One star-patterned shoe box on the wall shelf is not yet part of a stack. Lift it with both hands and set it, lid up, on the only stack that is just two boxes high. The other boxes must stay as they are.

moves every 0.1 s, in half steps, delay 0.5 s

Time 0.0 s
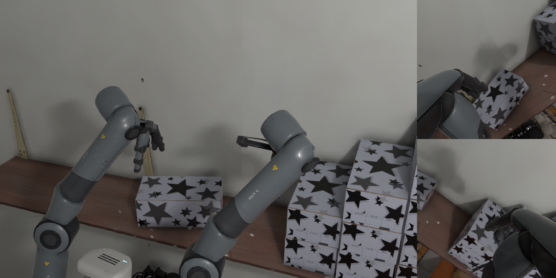C528 R540664516500600501537499593096t517487622i529606624m506607625r482607621e491691473 L456665551500600501463500407096t517513622i529394623m506393625r482393621e401692510

hold
Rt505503501i500504499m500501500
Rt529521503i502515492m500511498r500504499
Rt553553492i503528483m500528491r498517493
Rt550581471i504533475m500538482r497526487
Rt524577463m500533479r497532477
Rm500520483r498522481
Ri501507492m500510489r498514485
Rt496508496
Rt498504498
Lt505497501i500497499m500499500
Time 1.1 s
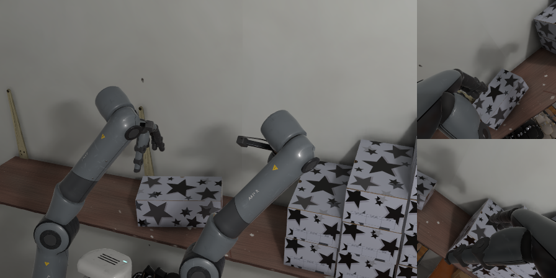C528 R540664516500600501537499593081t571536615i532631609m506635616r480623615e491691473 L456665551500600501463500407096t517513622i529394623m506393625r482393621e401692510

Lt529480503i501486493m500489498r500496499
Lt553447492i503471482m500471491r498483493
Lt550418471i504466473m500463483r497471484
Lt524422463i503475478m500467479r497470479
Lm500480483
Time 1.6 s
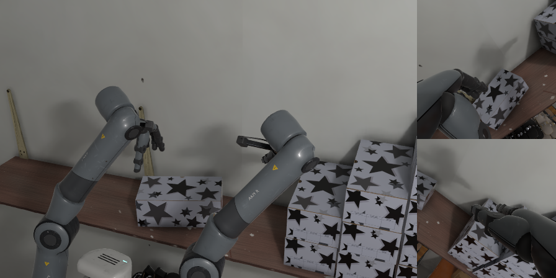C528 R540664516500600501537499593048t572586587i534645595m506656598r478648592e491691473 L456665551500600501463500407096t517513622i529394623m506393625r482393621e401692510

Li501493492m500489488r499488487
Lt495492495
Li500498497m500499499r500497497
R513488503504506489500 L497500507497500497500t499498499
R536470506508516473500 L491502516494502493500m500501500
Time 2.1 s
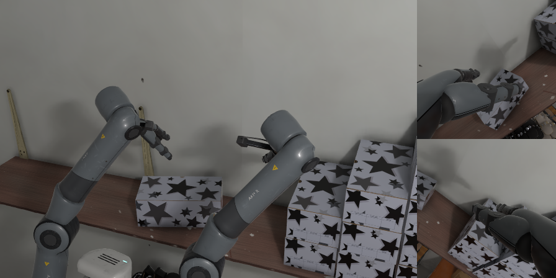C528 R540664516500600501537499593047t571587586i534645594m506656597r478648592e491691473 L456665551500600501463500407062t579436600i533361601m506354609r479365606e401692510

R558452511511524458500 L486504528490502490500i500501501r500500499
R570438517513528448500 L482504537487504487500t499499500i500502503m500501501r500501501
R577430521513530442500 L483504543484504483500t497498499i499504505m500501502r500502503
R578426525512530438500e502506526 L483506543484504483500i499507508m500503504r500503504
R575420530508530435500e496508538 L485508540484504483500m500503503
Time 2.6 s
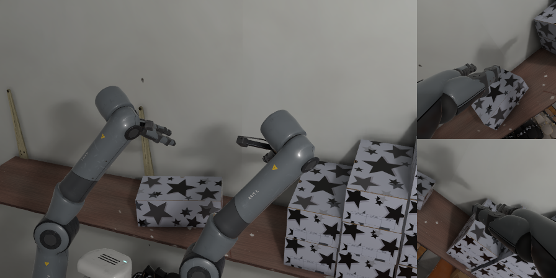C528 R541664516504600502538497592047t571587586i534645594m506656597r478648592e491691473 L456665552501600500463500407047t571413586i534355594m506344598r478353594e400692510

R570418535505530433500e502508536 L487508540484504483500t496497499i499507507m500506506r501505505
R565418541503526432500 L487508540484502483500t495497499i499506505m500505505r500503503
R562420545500524430500 L489510540484502485500i499506505m500507506r500504504e476514540
R555424551498522431500 L488510538486504485500t497498499r500504503e471514542
R548428557498522431500 L488512538486504483500t507505502i500497497m500499499r500499499e469512534
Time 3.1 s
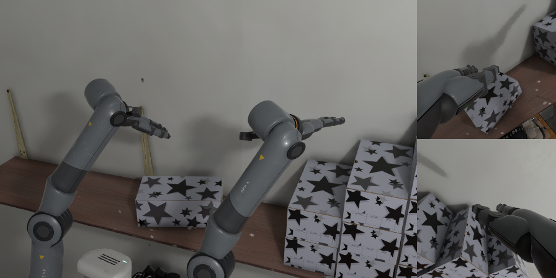C528 R561647520549587505552466579047t571587586i534645594m506656597r478648592e496693476 L452666560513598487459493409041t569411585i533360599m506348603r478356598e394692518

R539434563496520429500 L490514537486504485500i500500499m500501500r500499499e472514531
R531440565494516430500 L492514535486504485500i500498498m500499500r500502501e473516535
R523448566492514428500 L491512533486502485500e473516535
R515458564492512428500 L491512531486502485500i500500501m500501500r500501500
R502470561491510432500 L494512528489502486500i500502502m500497497r500502502
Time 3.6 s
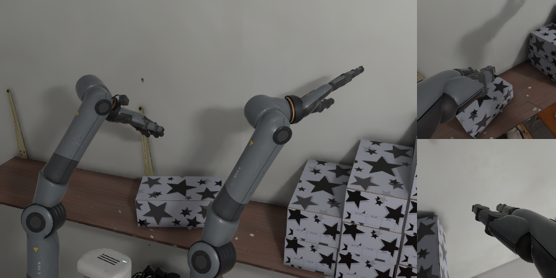C528 R579625530590543490539436566047t571587586i534645594m506656597r478648592e497696486 L450669570526592472455486412028t564408584i532369608m506357612r479363605e387695527

R492482555490508439500 L494512526489502486500t500499500i500503503m500499498r500503503
R485490551490506439500 L493512524491502488500t497498499i500504503m500504503r501505505
R474498549487506435500 L493512524491502486500t497498499i499505503m500508506r501506505
R462506550484506432500 L494514526488502484500t499499499m500506505r501505504
R451516544484504432500 L493516530488502484500t497498499i499505503m500507505r501505503
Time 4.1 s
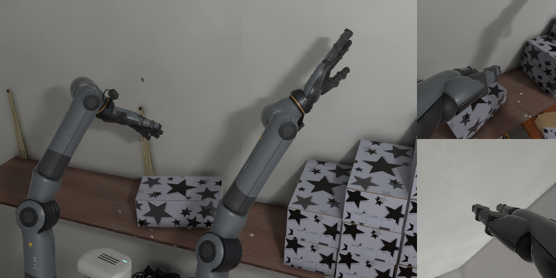C528 R587607548593475474499426567047t571587586i534645594m506656597r478648592e502705502 L447672580539582458449481416034t571413586i532367606m506357612r479364605e379700537

R441524538482504432500 L493516532488502484500t503502501i500501501m500501500r500499499
R428532535480504431500 L491518531488502482500i500499500m500502501r500500499e471528527
R419540531478504431500 L489520531488500482500i500501500e466534532
R412548526478506431500 L487520532489498480500t500501500i500503501m500503502r500502501e464536531
R407554523476506432500 L489520533489498480500t499500500i500504502m500505503r500505503e465540528
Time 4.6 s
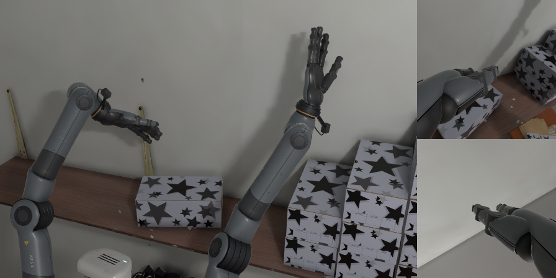C528 R581604561567430475467443575047t571587586i534645594m506656597r478648592e508716512 L446675586547573450445480419027t568411585i531373611m506362615r480371612e373703542

R404562520474506432500 L489522533487498478500t498499499i499506504m500507504r501507505e467542528
R401566517473508434500 L489522533487498478500t495496498i499506504m500507504r501506504e467542526
R401568515474510438500 L487522534489496480500t495496498m500506503r500505503e466542522
R398568511474510438500 L487524534489494480500t502502501i500500499m500501501r500501500e465542518
R397570509476512440500 L487524532489492480500i500498499e464542514
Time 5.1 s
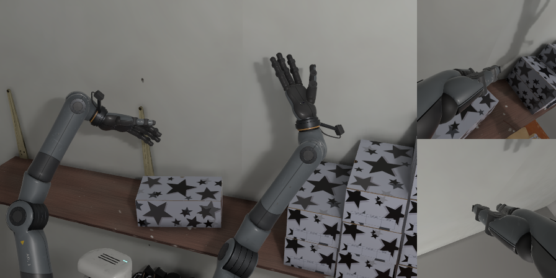C528 R560613571512401491446486583047t571587586i534645594m506656597r478648592e513728519 L445680595557559443441480421026t571413586i531376612m506365617r480373612e366711549

R399570505476514442500 L487522532490492482500e470542513
R400572502478514441500e502528510 L487522532492490481500e470538511
R400574502478516441500 L489522533492488483500t501500500e470536505
R402572502481518443500 L493520530493486485500
R400572500485520444500 L495520532491484486500
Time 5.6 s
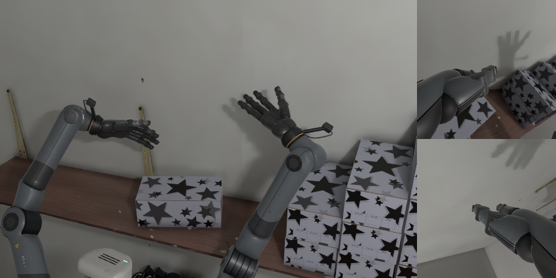C528 R529633578451415521463542583047t571587586i534645594m506656597r478648592e514739524 L442686605570538439440483421017t568411585i530382616m506373622r481381617e355724557

R397574497489520443500 L495520532493482487500
R397574497491520445500e499524506 L495518530493480489500
R398574495497520443500e516520498 L497516530494478493500
R400576494502518444500e534516488 L499514531495476495500
R404582493504516446500e530514489 L498510529495476497500
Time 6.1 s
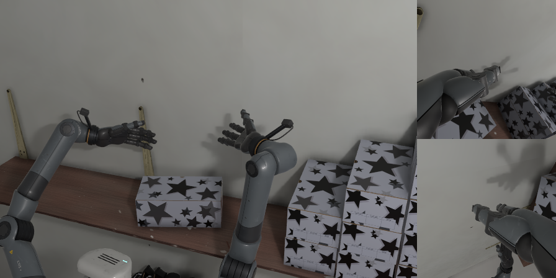C528 R503653580423452543501566575047t571587586i534645594m506656597r478648592e514745527 L440691613579523444446485417020t571413586i531380615m506373622r481380616e349732558

R412582491507514449500e522508491 L496508528498478498500
R422576491508510453500e522502489 L495506524498480500500
R439560495506504464500e515504493 L492506520498484500500
R467534497504500481500 L494504512
hold
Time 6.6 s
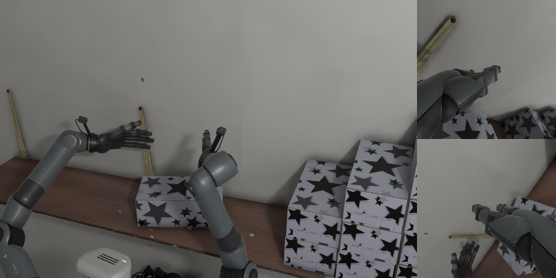C528 R475675580421497561549557566047t571587586i534645594m506656597r478648592e516752528 L439695622590512459461484409020t571413586i531380615m506373622r481380616e343735556

R502500500
hold
hold
hold
L498498498
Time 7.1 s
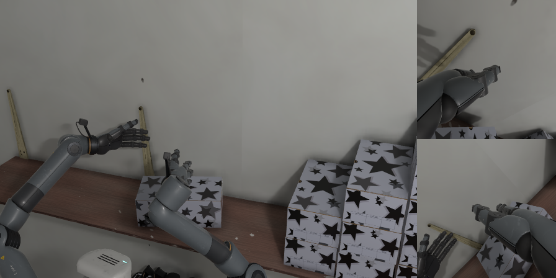C528 R457693579430521568571531564047t571587586i534645594m506656597r478648592e520753526 L438697629596511473475483405020t571413586i531380615m506373622r481380616e341735554

hold
hold
hold
hold
R502502498 L500504498
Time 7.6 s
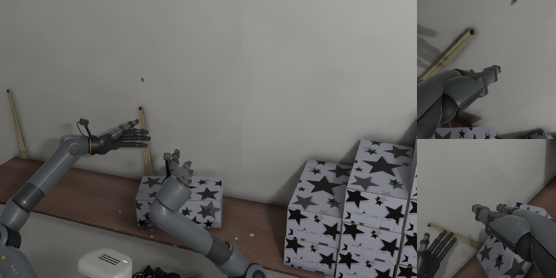C528 R458693579429521568570531564047t571587586i534645594m506656597r478648592e520753526 L438697629596512473475483405020t571413586i531380615m506373622r481380616e341735554

R500510498e500510500 L500512498e498512498
R500524500e500522500 L500524500e500524500
R498536500e500534500 L500536500e500536500
R500544502e500542500 L500544502e498542498
R500550502e502548500 L500550502e496544499
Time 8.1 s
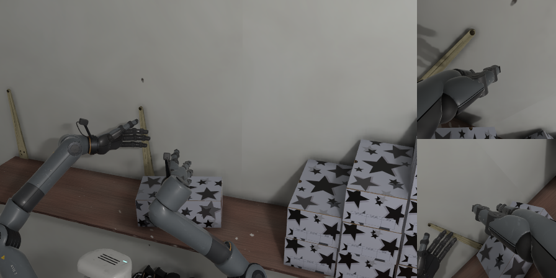C528 R458693579429521568570531564047t571587586i534645594m506656597r478648592e520753526 L438697629596512473475483405020t571413586i531380615m506373622r481380616e341735554

R500546500e502544500 L500546500e498542498
R500540498e500540500 L500540498e500540500
R500538498e498538500 L500536498e500540500
R500538498e498538500 L500536498e500538500
R500536498e500536500 L500536498e500538500
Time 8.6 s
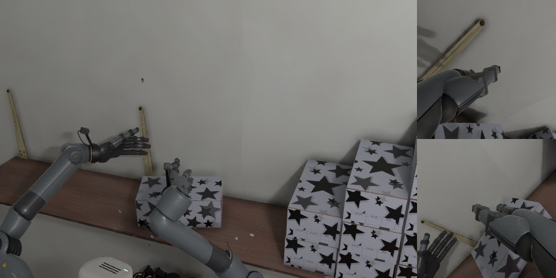C528 R458702579429521568570531564047t571587586i534645594m506656597r478648592e521761526 L438706629596512473475483405020t571413586i531380615m506373622r481380616e340742553

R502538500e500536500 L500538500e500538498
R502538500e500538500 L500538500e500538500
R500538500e498536500 L500536500e502538500
R500540500e500540500 L500540500e500540500
R500538500e500538500 L502538498e500540500
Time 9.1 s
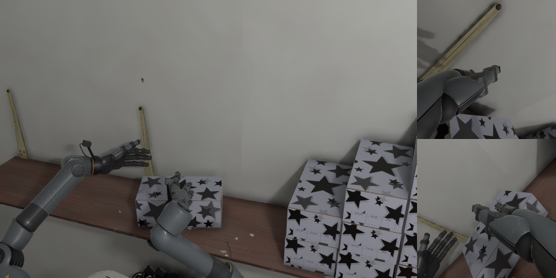C528 R457714579429521568570531564047t571587586i534645594m506656597r478648592e521772526 L438717628596511473475483405020t571413586i531380615m506373622r481380616e340753553

R500538500e500538500 L500540500e500540500
R500538498e498538500 L500538500e500540500
R500538498e498538500 L500538500e500540500
R500536500e500536500 L500536500e500538500
R500536500e500536500 L500536498e500538500
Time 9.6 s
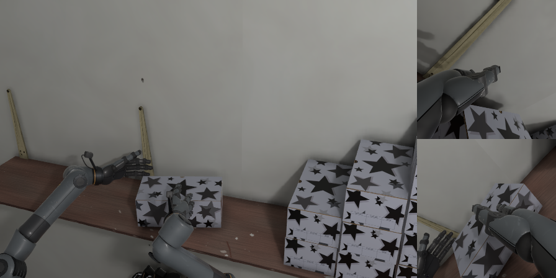C528 R458724579429521568570531564047t571587586i534645594m506656597r478648592e521783526 L438728628596512473475483405020t571413586i531380615m506373622r481380616e340763553

R500532500e498532500 L502530498e502536502
R500520500e496522499 L502520500e506528501
L500508500e504514501
R502500498
hold
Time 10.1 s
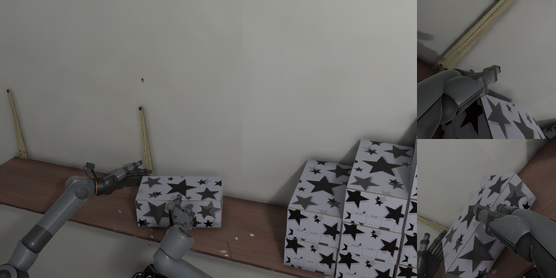C528 R458734579429521568570531564047t571587586i534645594m506656597r478648592e521793526 L438738629596511473475483405020t571413586i531380615m506373622r481380616e340774553

hold
hold
R498504511 L498504490
R498506519 L495506479i500499499m500499499r500499500
R502504518 L490504465
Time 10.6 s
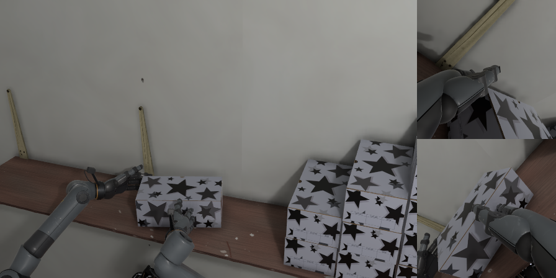C528 R458738579429521568570531564047t571587586i534645594m506656597r478648592e520798525 L438742628596511473475483405020t571413586i531380615m506373622r481380616e341779554

R509502510 L486500458i500496498m500496498r500496498
R515502503502498502500 L482498449500504498500m500496498
R522500497505496503500 L480498441497506497500i501495497m500494497r499495497
R523500495505496503500 L481500437497506497500r500496498
R523502495502496502500 L483498436498506498500i501495497m500494496r499494496
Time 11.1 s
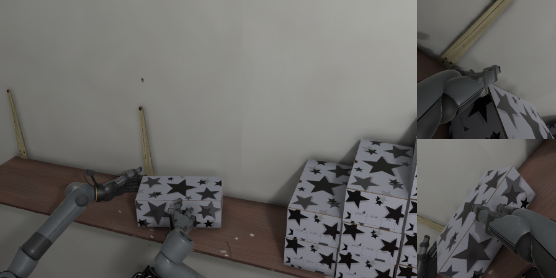C528 R458738582429521568570531564047t571587586i534645594m506656597r478648592e520798526 L437742626596511473475483405020t571413586i531380615m506372621r481379616e339780552

R521502493504496501500 L487498435498508498500
R519500494504496501500 L491498434497508497500i500496497m500496497r500496497
R521500495503496503500 L495500433497508497500
R519502496503496503500 L499500434497508497500i500497497m500497497r500497497
R519502494505494503500 L505498433497508497500
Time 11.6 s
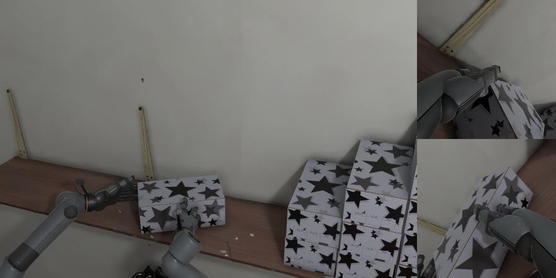C528 R462739582427518566568531566047t571587586i534645594m506656597r478648592e523802525 L432742611595509470472482406027t571413586i531374611m506365618r480372612e330782544

R517500492504494501500 L508498435498506498500i500497497m500496497r500497497
R519500492504496501500 L512498436500508498500
R518502490505496503500 L516498435499508496500i500498499
R518502490503494503500 L520498436497508497500i500497498m500498498r500499499
R518500488503494503500i500501498 L525500439497508497500m500498498r500499499
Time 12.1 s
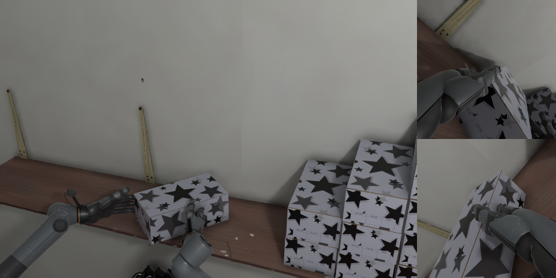C528 R468739580425514564565529570047t571587586i534645594m506656597r478648592e526806523 L430742593593505464466481408032t571413586i532369607m506360614r479366607e323784534

R518502488505496503500i500502497 L527500447497508497500i500498498m500497497r500498499
R518502488504496501500 L526500453497508497500i500498498m500497497r500498498
R518500488502496502500i500503496 L524498462497506497500i500498498m500497497r500498498
R518500488502496502500i500501497 L520498469498506498500i500497497m500497497r500497497
R520502487i500501499 L506498482500506498500
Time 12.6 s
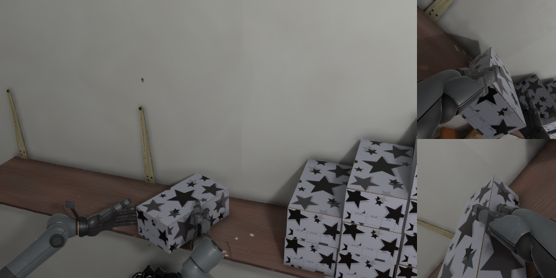C528 R472739578421510561561528574047t571587586i534645594m506657597r478648592e529811522 L434741575591502458460480411037t571413586i532364604m506355609r479363604e320786527

R519502485 L493500495500506500500i500498498m500498498r500498498
R509500477497504497500 L484502512503512503500i500497497m500498498r500497497
R496502474495508495500i500499501 L484502520506516507500m500499499r500498498
R492502483495506497500 L491502514505512505500
R497500495
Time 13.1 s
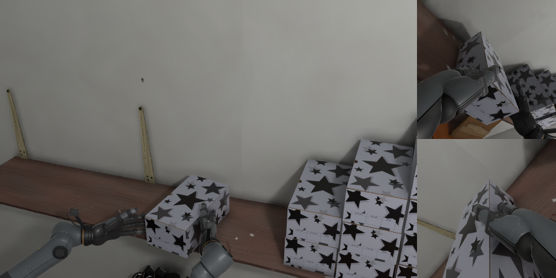C528 R477739574419507559558527577048t571587586i534646592m506657597r478648592e531815520 L439741564588498453454479414041t571413586i533361601m506349604r479359601e319786526

L500500500
hold
R499500496e507496494 L500500500500502502500i500498497m500498497r500497497
R488502482497504497500e515478486 L498502511504514507500e511496530
R479504470492510492500e522458479 L497504521509524510500i500498497m500498497r500498497e525510562
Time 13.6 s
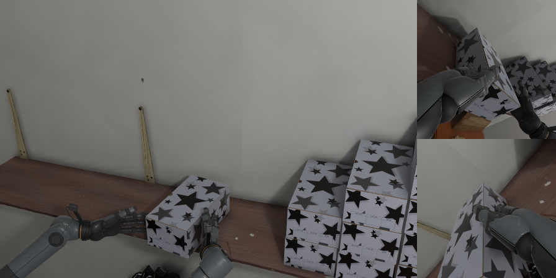C528 R478740569422510562562527574047t571587586i533644595m506656597r478648592e532814519 L436741567584502445447480418044t571413586i533358597m506347602r478357598e321785528

R476502467490512492500e523448474 L494506528509526510500i500498497m500497497r500498497e529518573
R479502472492510494500e520452473 L492504527508524508500i500498498e530518567
R488502484e514472482 L495502515505516505500e521508538
R498500492
hold
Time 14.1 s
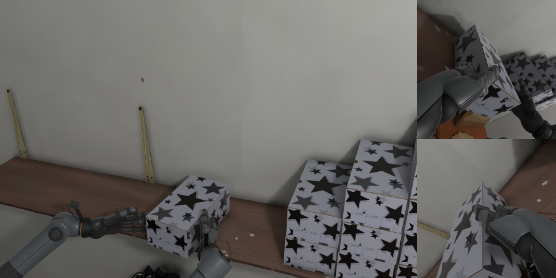C528 R477740567423513563564528572047t571587586i533644596m506656597r478648592e534812517 L436742568580507440442480421045t571413586i533356595m506346600r478354596e322784531

R499498496500500498500
R498500500
hold
hold
hold
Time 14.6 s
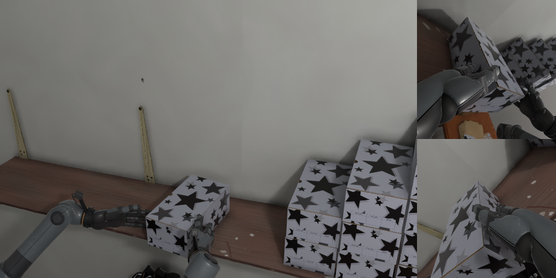C528 R474741562428518567569528567047t571587586i533644596m506656597r478648592e538802512 L435743572570514430432480429048t571413586i534354592m506343597r478353593e328787543

R502500500 L500498500
R500500500 L500498500
hold
hold
hold
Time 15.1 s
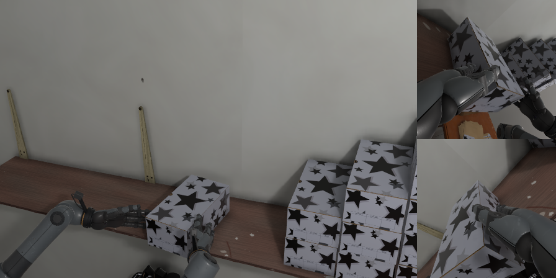C528 R473741562428519567569528567047t571587586i533644596m506656597r478648592e538802512 L435743572570514430433480429048t571413586i534354593m506343597r478353593e327787543

R486500493500508500500e504478491 L491500504500508500500
R471498488500516502500e508454480 L484498510500516500500e515516529
R463498490500518500500e505444476 L483498508500518500500e519522539
R460500497500514500500e498446482 L491500504500514500500e518518533
R464500502500508500500e490460494 L505500495500508500500e513510522
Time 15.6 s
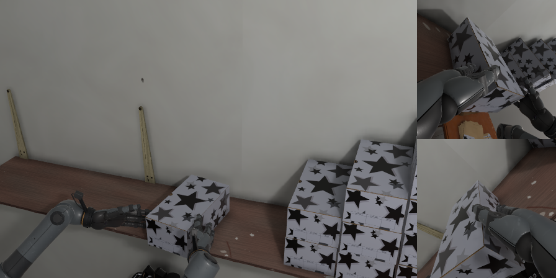C528 R473741562428519567569528567047t571587586i533644596m506656597r478648592e538802512 L435743572570514430433480429048t571413586i534354593m506343597r478353593e328787543

R469500507 L517500484500504500500e507508511
R474498510 L519498475e504508507
R474498510 L515498474e501510506
R469502509 L512500473e501510506
R467502510i500498502r500499501 L512500473m500503505e504508507
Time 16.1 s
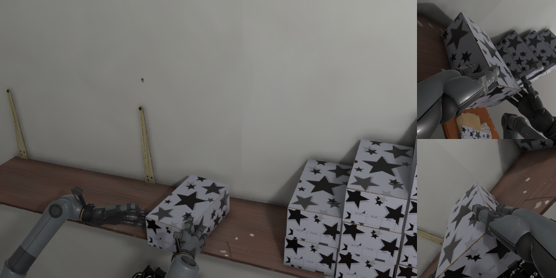C528 R465740561437519575577528558047t571587586i533644596m506656597r478648592e538791508 L432742573561514422425480437048t571413586i534354593m506343597r478353593e331790550

R473502508m500497504 L511500477i500503504m500505507e507506511
Ri499495506m500496506r500497504 Li499505506m500507509
Ri499494508m500495507 Li499506508m500508511
Ri499493509m500494508r500496506 Li499506508m500508511
Ri499493509m500494509 Li499506508m500508510
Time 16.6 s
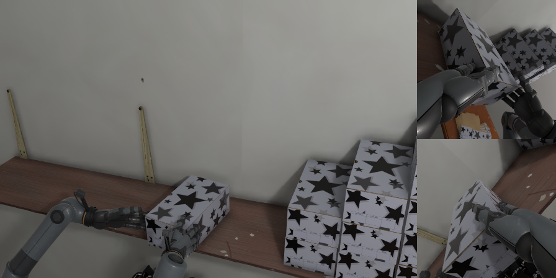C528 R460740563440519577579528555051t571587586i534649587m506659593r478650590e534786510 L435742569563514424427480435051t571413586i534351588m506339591r478353593e331792551

Ri499492509m500494509r501495507 Li499506508m500508509
Ri499492509m500493509 L511500483m500508509
R483498506i499492509m500493509r501495506 L512494483i499505507m500508508
R481488506i499493507r501495506e499496506 L512484483i499505507e518494525
R481476506m500494507e500484508 L514474482i499506508m500508508e516480523
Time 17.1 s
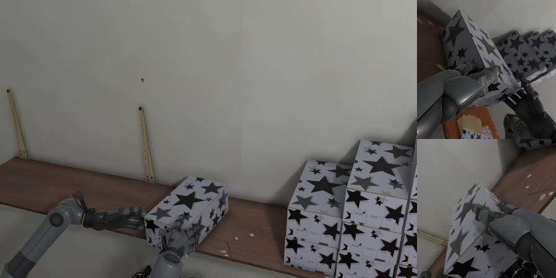C528 R459740564441520578580528553051t571587586i534649588m506659593r477650590e533785511 L435742568566515426429479433049t571413586i534353590m506342594r478353593e330792549

R481466504i499495505e502474508 L512466483e516470523
R481458504i499494507e499470506 L512460483m500508510e518466527
R481450506r500497504e497464507 L512450483i499507509m500509511e523464530
R483448506i499494508e497466507 L512450483m500509512e524466532
R483454506i499493509e499468506 L512458483m500510513e521468528
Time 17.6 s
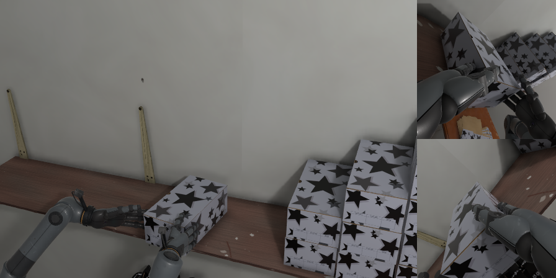C528 R460737564442520579581528552049t571587586i534647590m506657596r478647593e533781511 L435738568566515427429480432049t571413586i534353591m506342594r478353593e330789549

R481460506i499493510m500493507e501472506 L512462483i499507509m500510513e518468525
R481460504m500493507r500497503e499472506 L512462483m500510513e518466525
R481462504i499492510m500493507e500474508 L512462483e518468527
R481462504i499492510m500493507e502472508 L514462482m500510512e518468527
R481458506i499492510m500494506e499468506 L514458482e520464526
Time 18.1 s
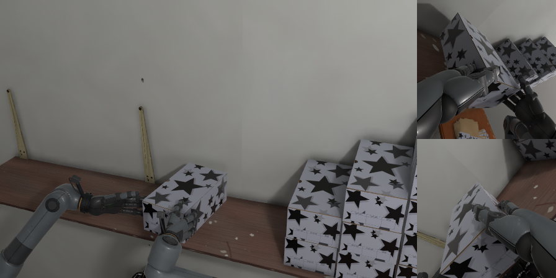C528 R460724564442521579581528552049t571587586i534647590m506657596r478647593e533769511 L435725568566515427429480432048t571413586i534354592m506342595r478353593e331777550

R481460506i499491511m500494505r500498504e499470506 L514458482i499506506e520466526
R479460507m500495504e500472508 L514460480e520468526
R479464507e500474508 L512464483i500504504e518470525
R479462507i499489514m500494507e500474508 L512462483i500502501e518468525
R481462506i498488515m500492510r501495507e500474508 L512460483i500501500e518468527
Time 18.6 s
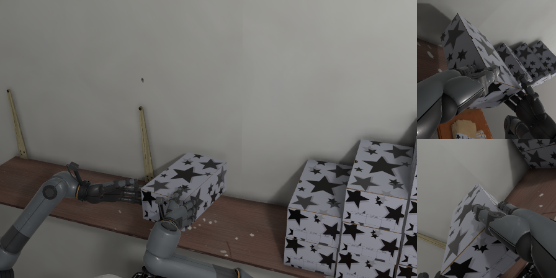C528 R460713563442520579581528552049t571587586i534647591m506657596r478647593e533759511 L435715568567515427430480432047t571413586i534355594m506343597r478353593e330768550

R481464504r501494508e502472508 L512462483i500500499m500507508e518468525
R481460504i498487516m500491511e499470506 L514458482i500499497e518466525
R481462506m500491511e499472506 L514460482i500498496m500507508e518468525
R479464507i498487515r501495507e500474508 L512462483i500498496m500507508e518470527
R479462507i498487514m500492510e500472508 L512460483i500498496e518468527
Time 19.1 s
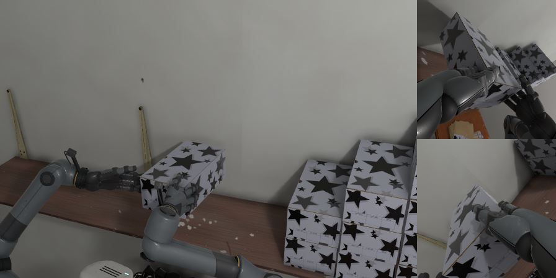C528 R460701564442520579581528552049t571587586i534648589m506657594r478649591e533746511 L435703568566515427430479432045t571413586i533357596m506345599r478353593e331754550

R479462507i498487514m500493509e502472508 L512460483i500499496m500509511e518466525
R481470504m500494509r500496504e503476505 L512470483i500499497m500511513e513468520
R481480504m500494508e505486505 L512480483i500499497e513478520
R481490504m500494507r500498502 L514490482m500513515e516494523
Rr500499500 Li500500498m500514516
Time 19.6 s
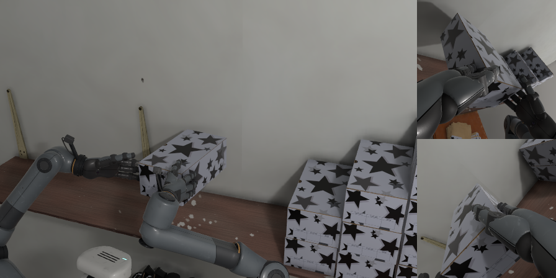C528 R460691564442520579581528552048t571587586i534647592m506656597r478647594e533737511 L435693568566515427430479432049t571413586i534353591m506342595r478353593e331745550

R481502508m500495506 Li500500498m500515518
Rr500500499 Li500500498
Rr500500498 Li500500498m500516519
Rm500495506r500500498 Li500500498m500517520
Rm500495506r500501497 Li500499497m500518520
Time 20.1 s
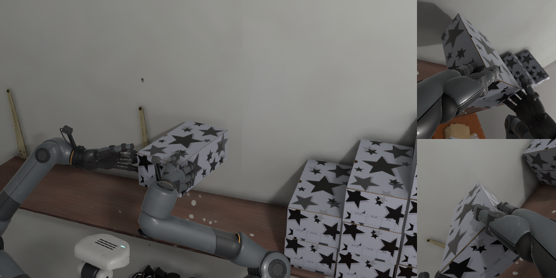C528 R459684563442520579581528552047t571587586i534646593m506656598r478646595e533728511 L435686568566515427430480432051t571413586i534351588m506340592r478353593e330736549

R493496497r500502496 L525494474i500499497m500518521
R518484488m500495506r500502495 L549482464i500499497m500519521e546518559
R546480475502484502500i498487514r500502495 L577476452499516496500i500499497e567518577
R570480465502482502500r500502495e555526446 L599476440501514496500i500499496m500518519e571504570
R583486460502480502500i498486515r500502494e561536435 L611480431503514495500i500498496m500518518
R586490454504480501500m500494508r500503494e556548438 L618484424503514495500i500500499
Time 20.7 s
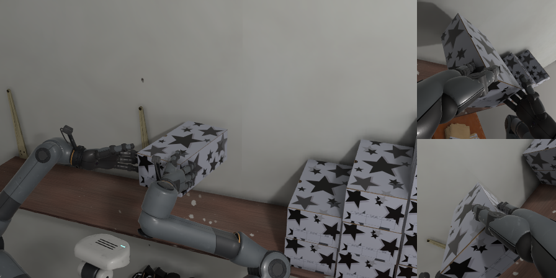C528 R459684564442520579581528552048t571587586i534646592m506656597r478647594e533728511 L435686568566515427430480432050t571413586i534351589m506341593r478353593e330736549

R581496453504482501500r500500499e552550431 L614490425503512493500i500501502
R576498456504482499500i498485517r500498504e544554434 L609494428503512493500i500502502m500514514
R575502458502480500500i498484518m500492510r500497506 L605498431503512493500i500501501
R575504460502480500500m500492511 L608500432505512493500m500513513
R580508463502480502500i498483518r500498503e522562460 L612504433505512493500m500513513
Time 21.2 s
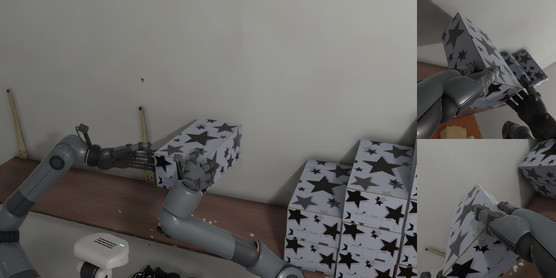C528 R476679556440520578580527554049t571587586i534647591m506658596r477650590e543732499 L451681560568516428431480431048t571413586i534352589m506345599r478353593e340735559

R584510462502480502500i498483518m500491511r500498503e518558461 L615506430503510493500m500512513
R583510460502480500500i498483518m500492510r500498503e512552471 L616508426503512493500i500501502
R583510458502480500500m500493508e508546473 L616508424505512493500m500513514
R581512459502480500500r500499500e508544463 L613510427505512493500i500503504
R579514461502480500500m500494507e505538470 L611514429505514495500i500504505
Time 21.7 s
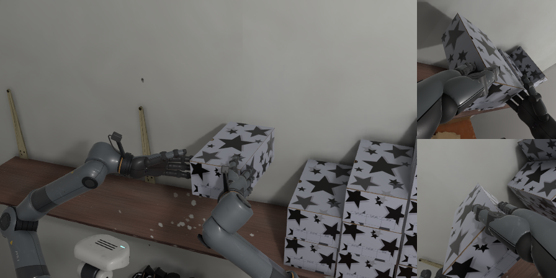C528 R504677540437518575577523559049t571587586i534647591m506658596r478649591e555747479 L479680544571517432434483427047t571413586i534353591m506345599r478353593e358722564

R576514464502480500500m500495506e504532474 L610516432503514495500i500504505
R577518468m500495505r500503496e501528467 L610518434503516495500i500504505m500515516e572500500
R569520472502482502500m500496505r500503495e501522469 L603522439503518495500i499504506e563500498
R556522475m500496504e500520482 L590522444m500515516e588502492
R535524484m500496504r500501499e499522486 L569524453
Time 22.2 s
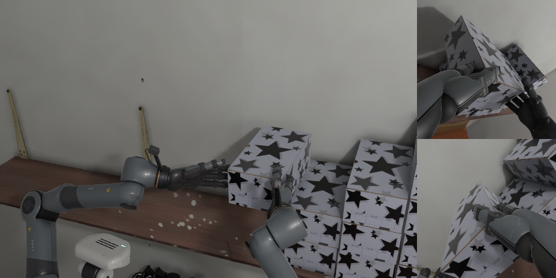C528 R529679528434517573575522563047t571587586i534646593m506656598r478647594e557755469 L504681531575517436438485423049t571413586i534352590m506343596r478353593e374712563

R513526495i498485516m500497503e498522484 L547528465i499504506
R495524503m500497502e499520494 L529528473501520496500m500515516
R483522508m500498501e499516506 L515526478
R478516509m500498501e499516515 L510520479m500515516
Ri498483517m500499500e500506510
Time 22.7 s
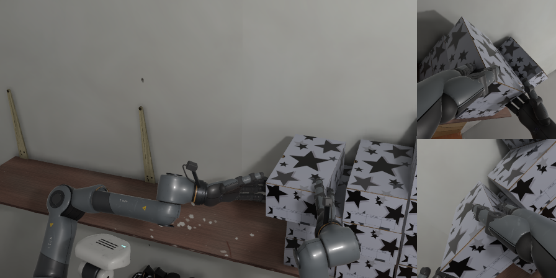C528 R554683516432516572573520565047t571587586i534646593m506656598r478647594e557762459 L529686519577518439440487421048t571413586i534353591m506343597r478353593e398707558

Ri498483518m500499500r500499501
Ri498482518m500499499 Li500503503m500514515
Rm500499499
Ri498481519m500500499 Li500502502
Rm500500498 Li500501500m500513514
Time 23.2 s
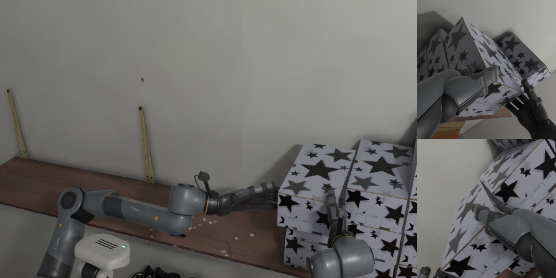C528 R557688515432516572573520565049t571587586i534647591m506657596r478648592e557766458 L533691518577517439440487421047t571413586i534354593m506344598r478353593e401708558

Ri498480520m500500498r500498503 Li500500499m500512513
R487504507m500500498 L508504488i500500499
R499504504i497479521m500500498e500498498 L503504495i500500498m500512513
R510504500m500501497r500498503e500490482 L495504503i500499497m500511512
R519502494m500501498r500499501e500488484 L488504511i500498495
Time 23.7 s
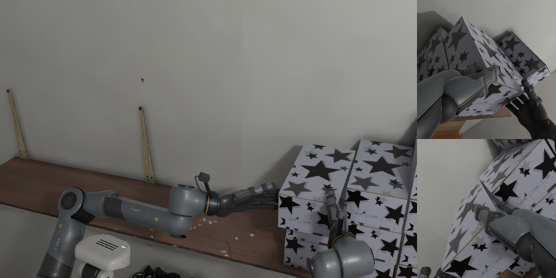C528 R558688515432516572573520565050t571587586i534648590m506658594r478649591e557766457 L533691517577517439440487421046t571413586i534355594m506345599r478353593e401709558

R519502483i498484515m500500499r500500499e501492494 L478504511i500498495m500508508
R516502472i499489510m500500501e500494490 L464500506i500498497m500505505
R503500452i499495504e497496468 L451498499m500502501
R484498430i501508494e493502452 L443494493m500495495
R465498420i502515486e491506453 L444490486m500491490
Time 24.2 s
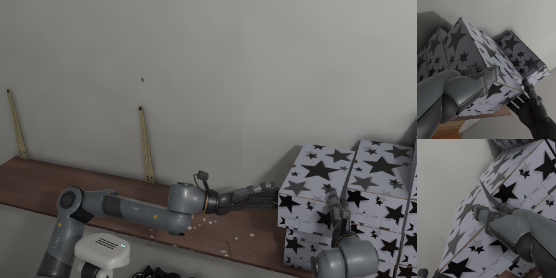C528 R560688515431516570572520567047t571587586i533643596m506657596r478647594e557765455 L532691519576517437438487422045t571413586i533356595m506347602r478353593e399709560

R454496424498502498500i502514485e492502455 L447490481i500498497m500492491
R444498453496508501500i501508490e490504455 L456492486497502503500m500495494
R434498490495512503500e493498471 L466494494495502503500
R426496519493516504500e497490486 L473492498492502502500
R422498534491520504500e497484486 L480500503491502504500
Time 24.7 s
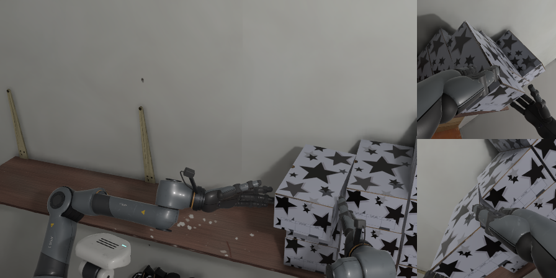C528 R563689505428515567569520570040t571587586i532631608m506656597r478644597e556765449 L522691521572517433434488426042t571413586i533356595m506352607r478353593e390711562

R423496542492518502500e497476486 L484498502493502504500
R434498542494514501500e498476492 L487498499495502503500
R454498539498508502500i500503496 L491498496
R478500538
R501502539500500500500 L503500497500500500500
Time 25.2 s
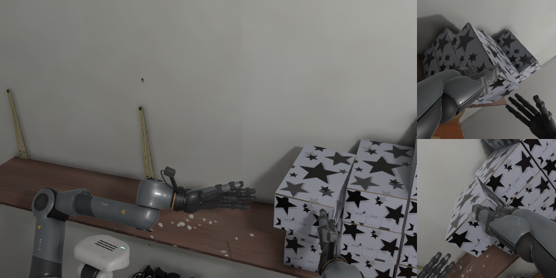C528 R547688495434517573575524562046t571587586i533643597m506656597r478644597e554765440 L511688517571515432433485427047t571413586i533356595m506343597r478353593e381711562

R514500542
R519500549
R521500557
R520500559
R517500558
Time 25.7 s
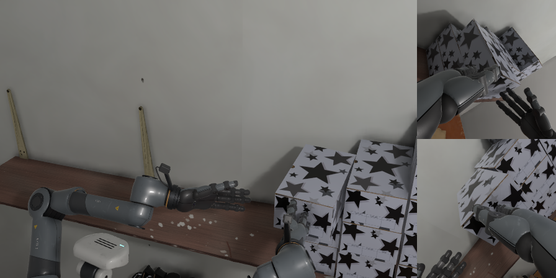C528 R532688507442519579580528552047t571587586i533644596m506657597r478644597e554760438 L507688517570514430433480429047t571413586i533356595m506343597r478353593e379711562

R518500551
R516500543
R514500534
R509500522 L500500500
R505500511
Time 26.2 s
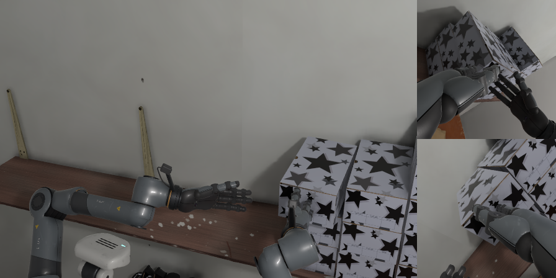C528 R537688521442519579580528552047t571587586i533644595m506657597r478644597e553757438 L508688517570514430433480429047t571413586i533356595m506343597r478353593e379711562

hold
R498500500
hold
hold
R496500493
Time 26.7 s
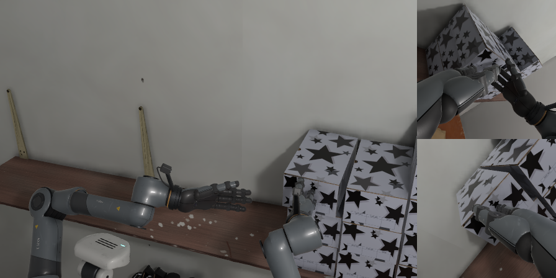C528 R541688531442519579580528552047t571587586i533644595m506657597r478644597e553753438 L508688517570514430433480429047t571413586i533356595m506343597r478353593e379711562

R494500483
R487498468
R481498453
R476498440
R473500434
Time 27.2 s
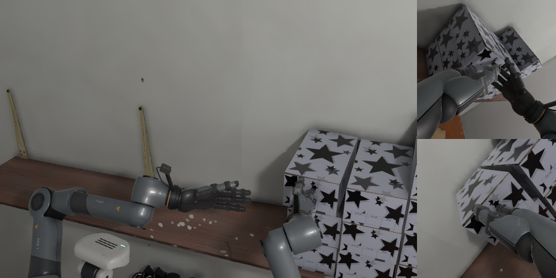C528 R541688532442519579580528552047t571587586i533644595m506657597r478644597e553753438 L508688517570514430433480429047t571413586i533356595m506343597r478353593e379711562

R475500438
R480500447
R487500468
R493500489
hold
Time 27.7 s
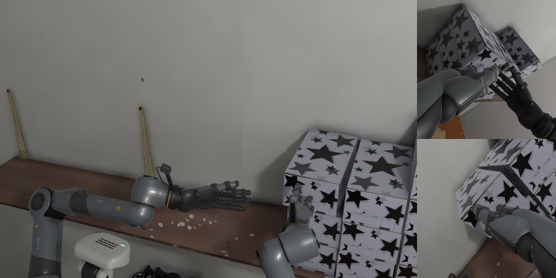C528 R537688522442519579581528552047t571587586i533644595m506657597r478644597e554757438 L508688517570514430433480429047t571413586i533356595m506343597r478353593e379711562

hold
hold
hold
hold
hold
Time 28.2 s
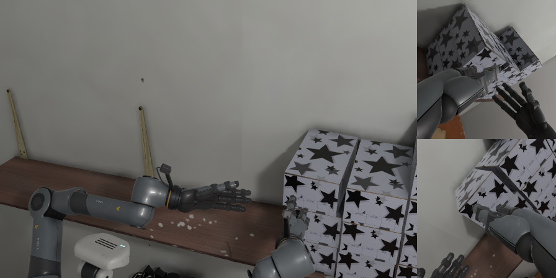C528 R533688511442519579581528552047t571587586i533644595m506657597r478644597e554760439 L508688517570514430433480429047t571413586i533356595m506343597r478353593e379711562

hold
hold
hold
hold
hold
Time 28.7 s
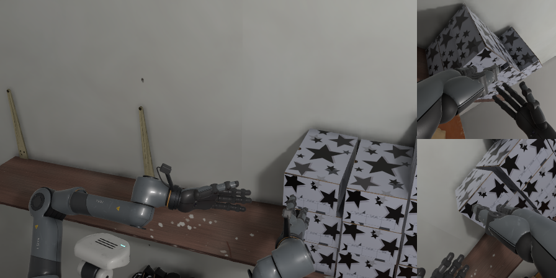C528 R533688511442519579580528552047t571587586i533644595m506657597r478644597e554760439 L508688517570514430433480429047t571413586i533356595m506343597r478353593e379711562

hold
hold
hold
hold
hold
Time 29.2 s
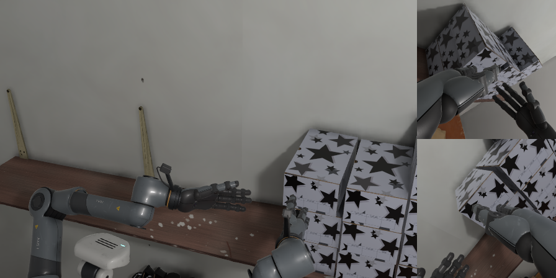C528 R533688511442519579580528552047t571587586i533644595m506657597r478644597e554760439 L508688517570514430433480429047t571413586i533356595m506343597r478353593e379711562

hold
hold
hold
hold
hold
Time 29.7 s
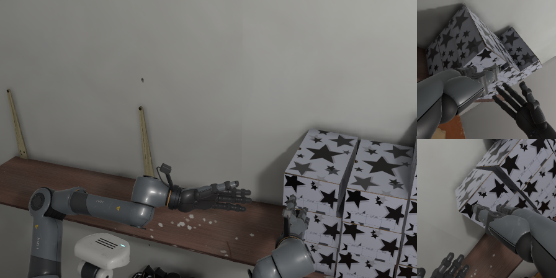C528 R533688511442519579580528552047t571587586i533644595m506657597r478644597e554760439 L508688517570514430433480429047t571413586i533356595m506343597r478353593e379711562

done
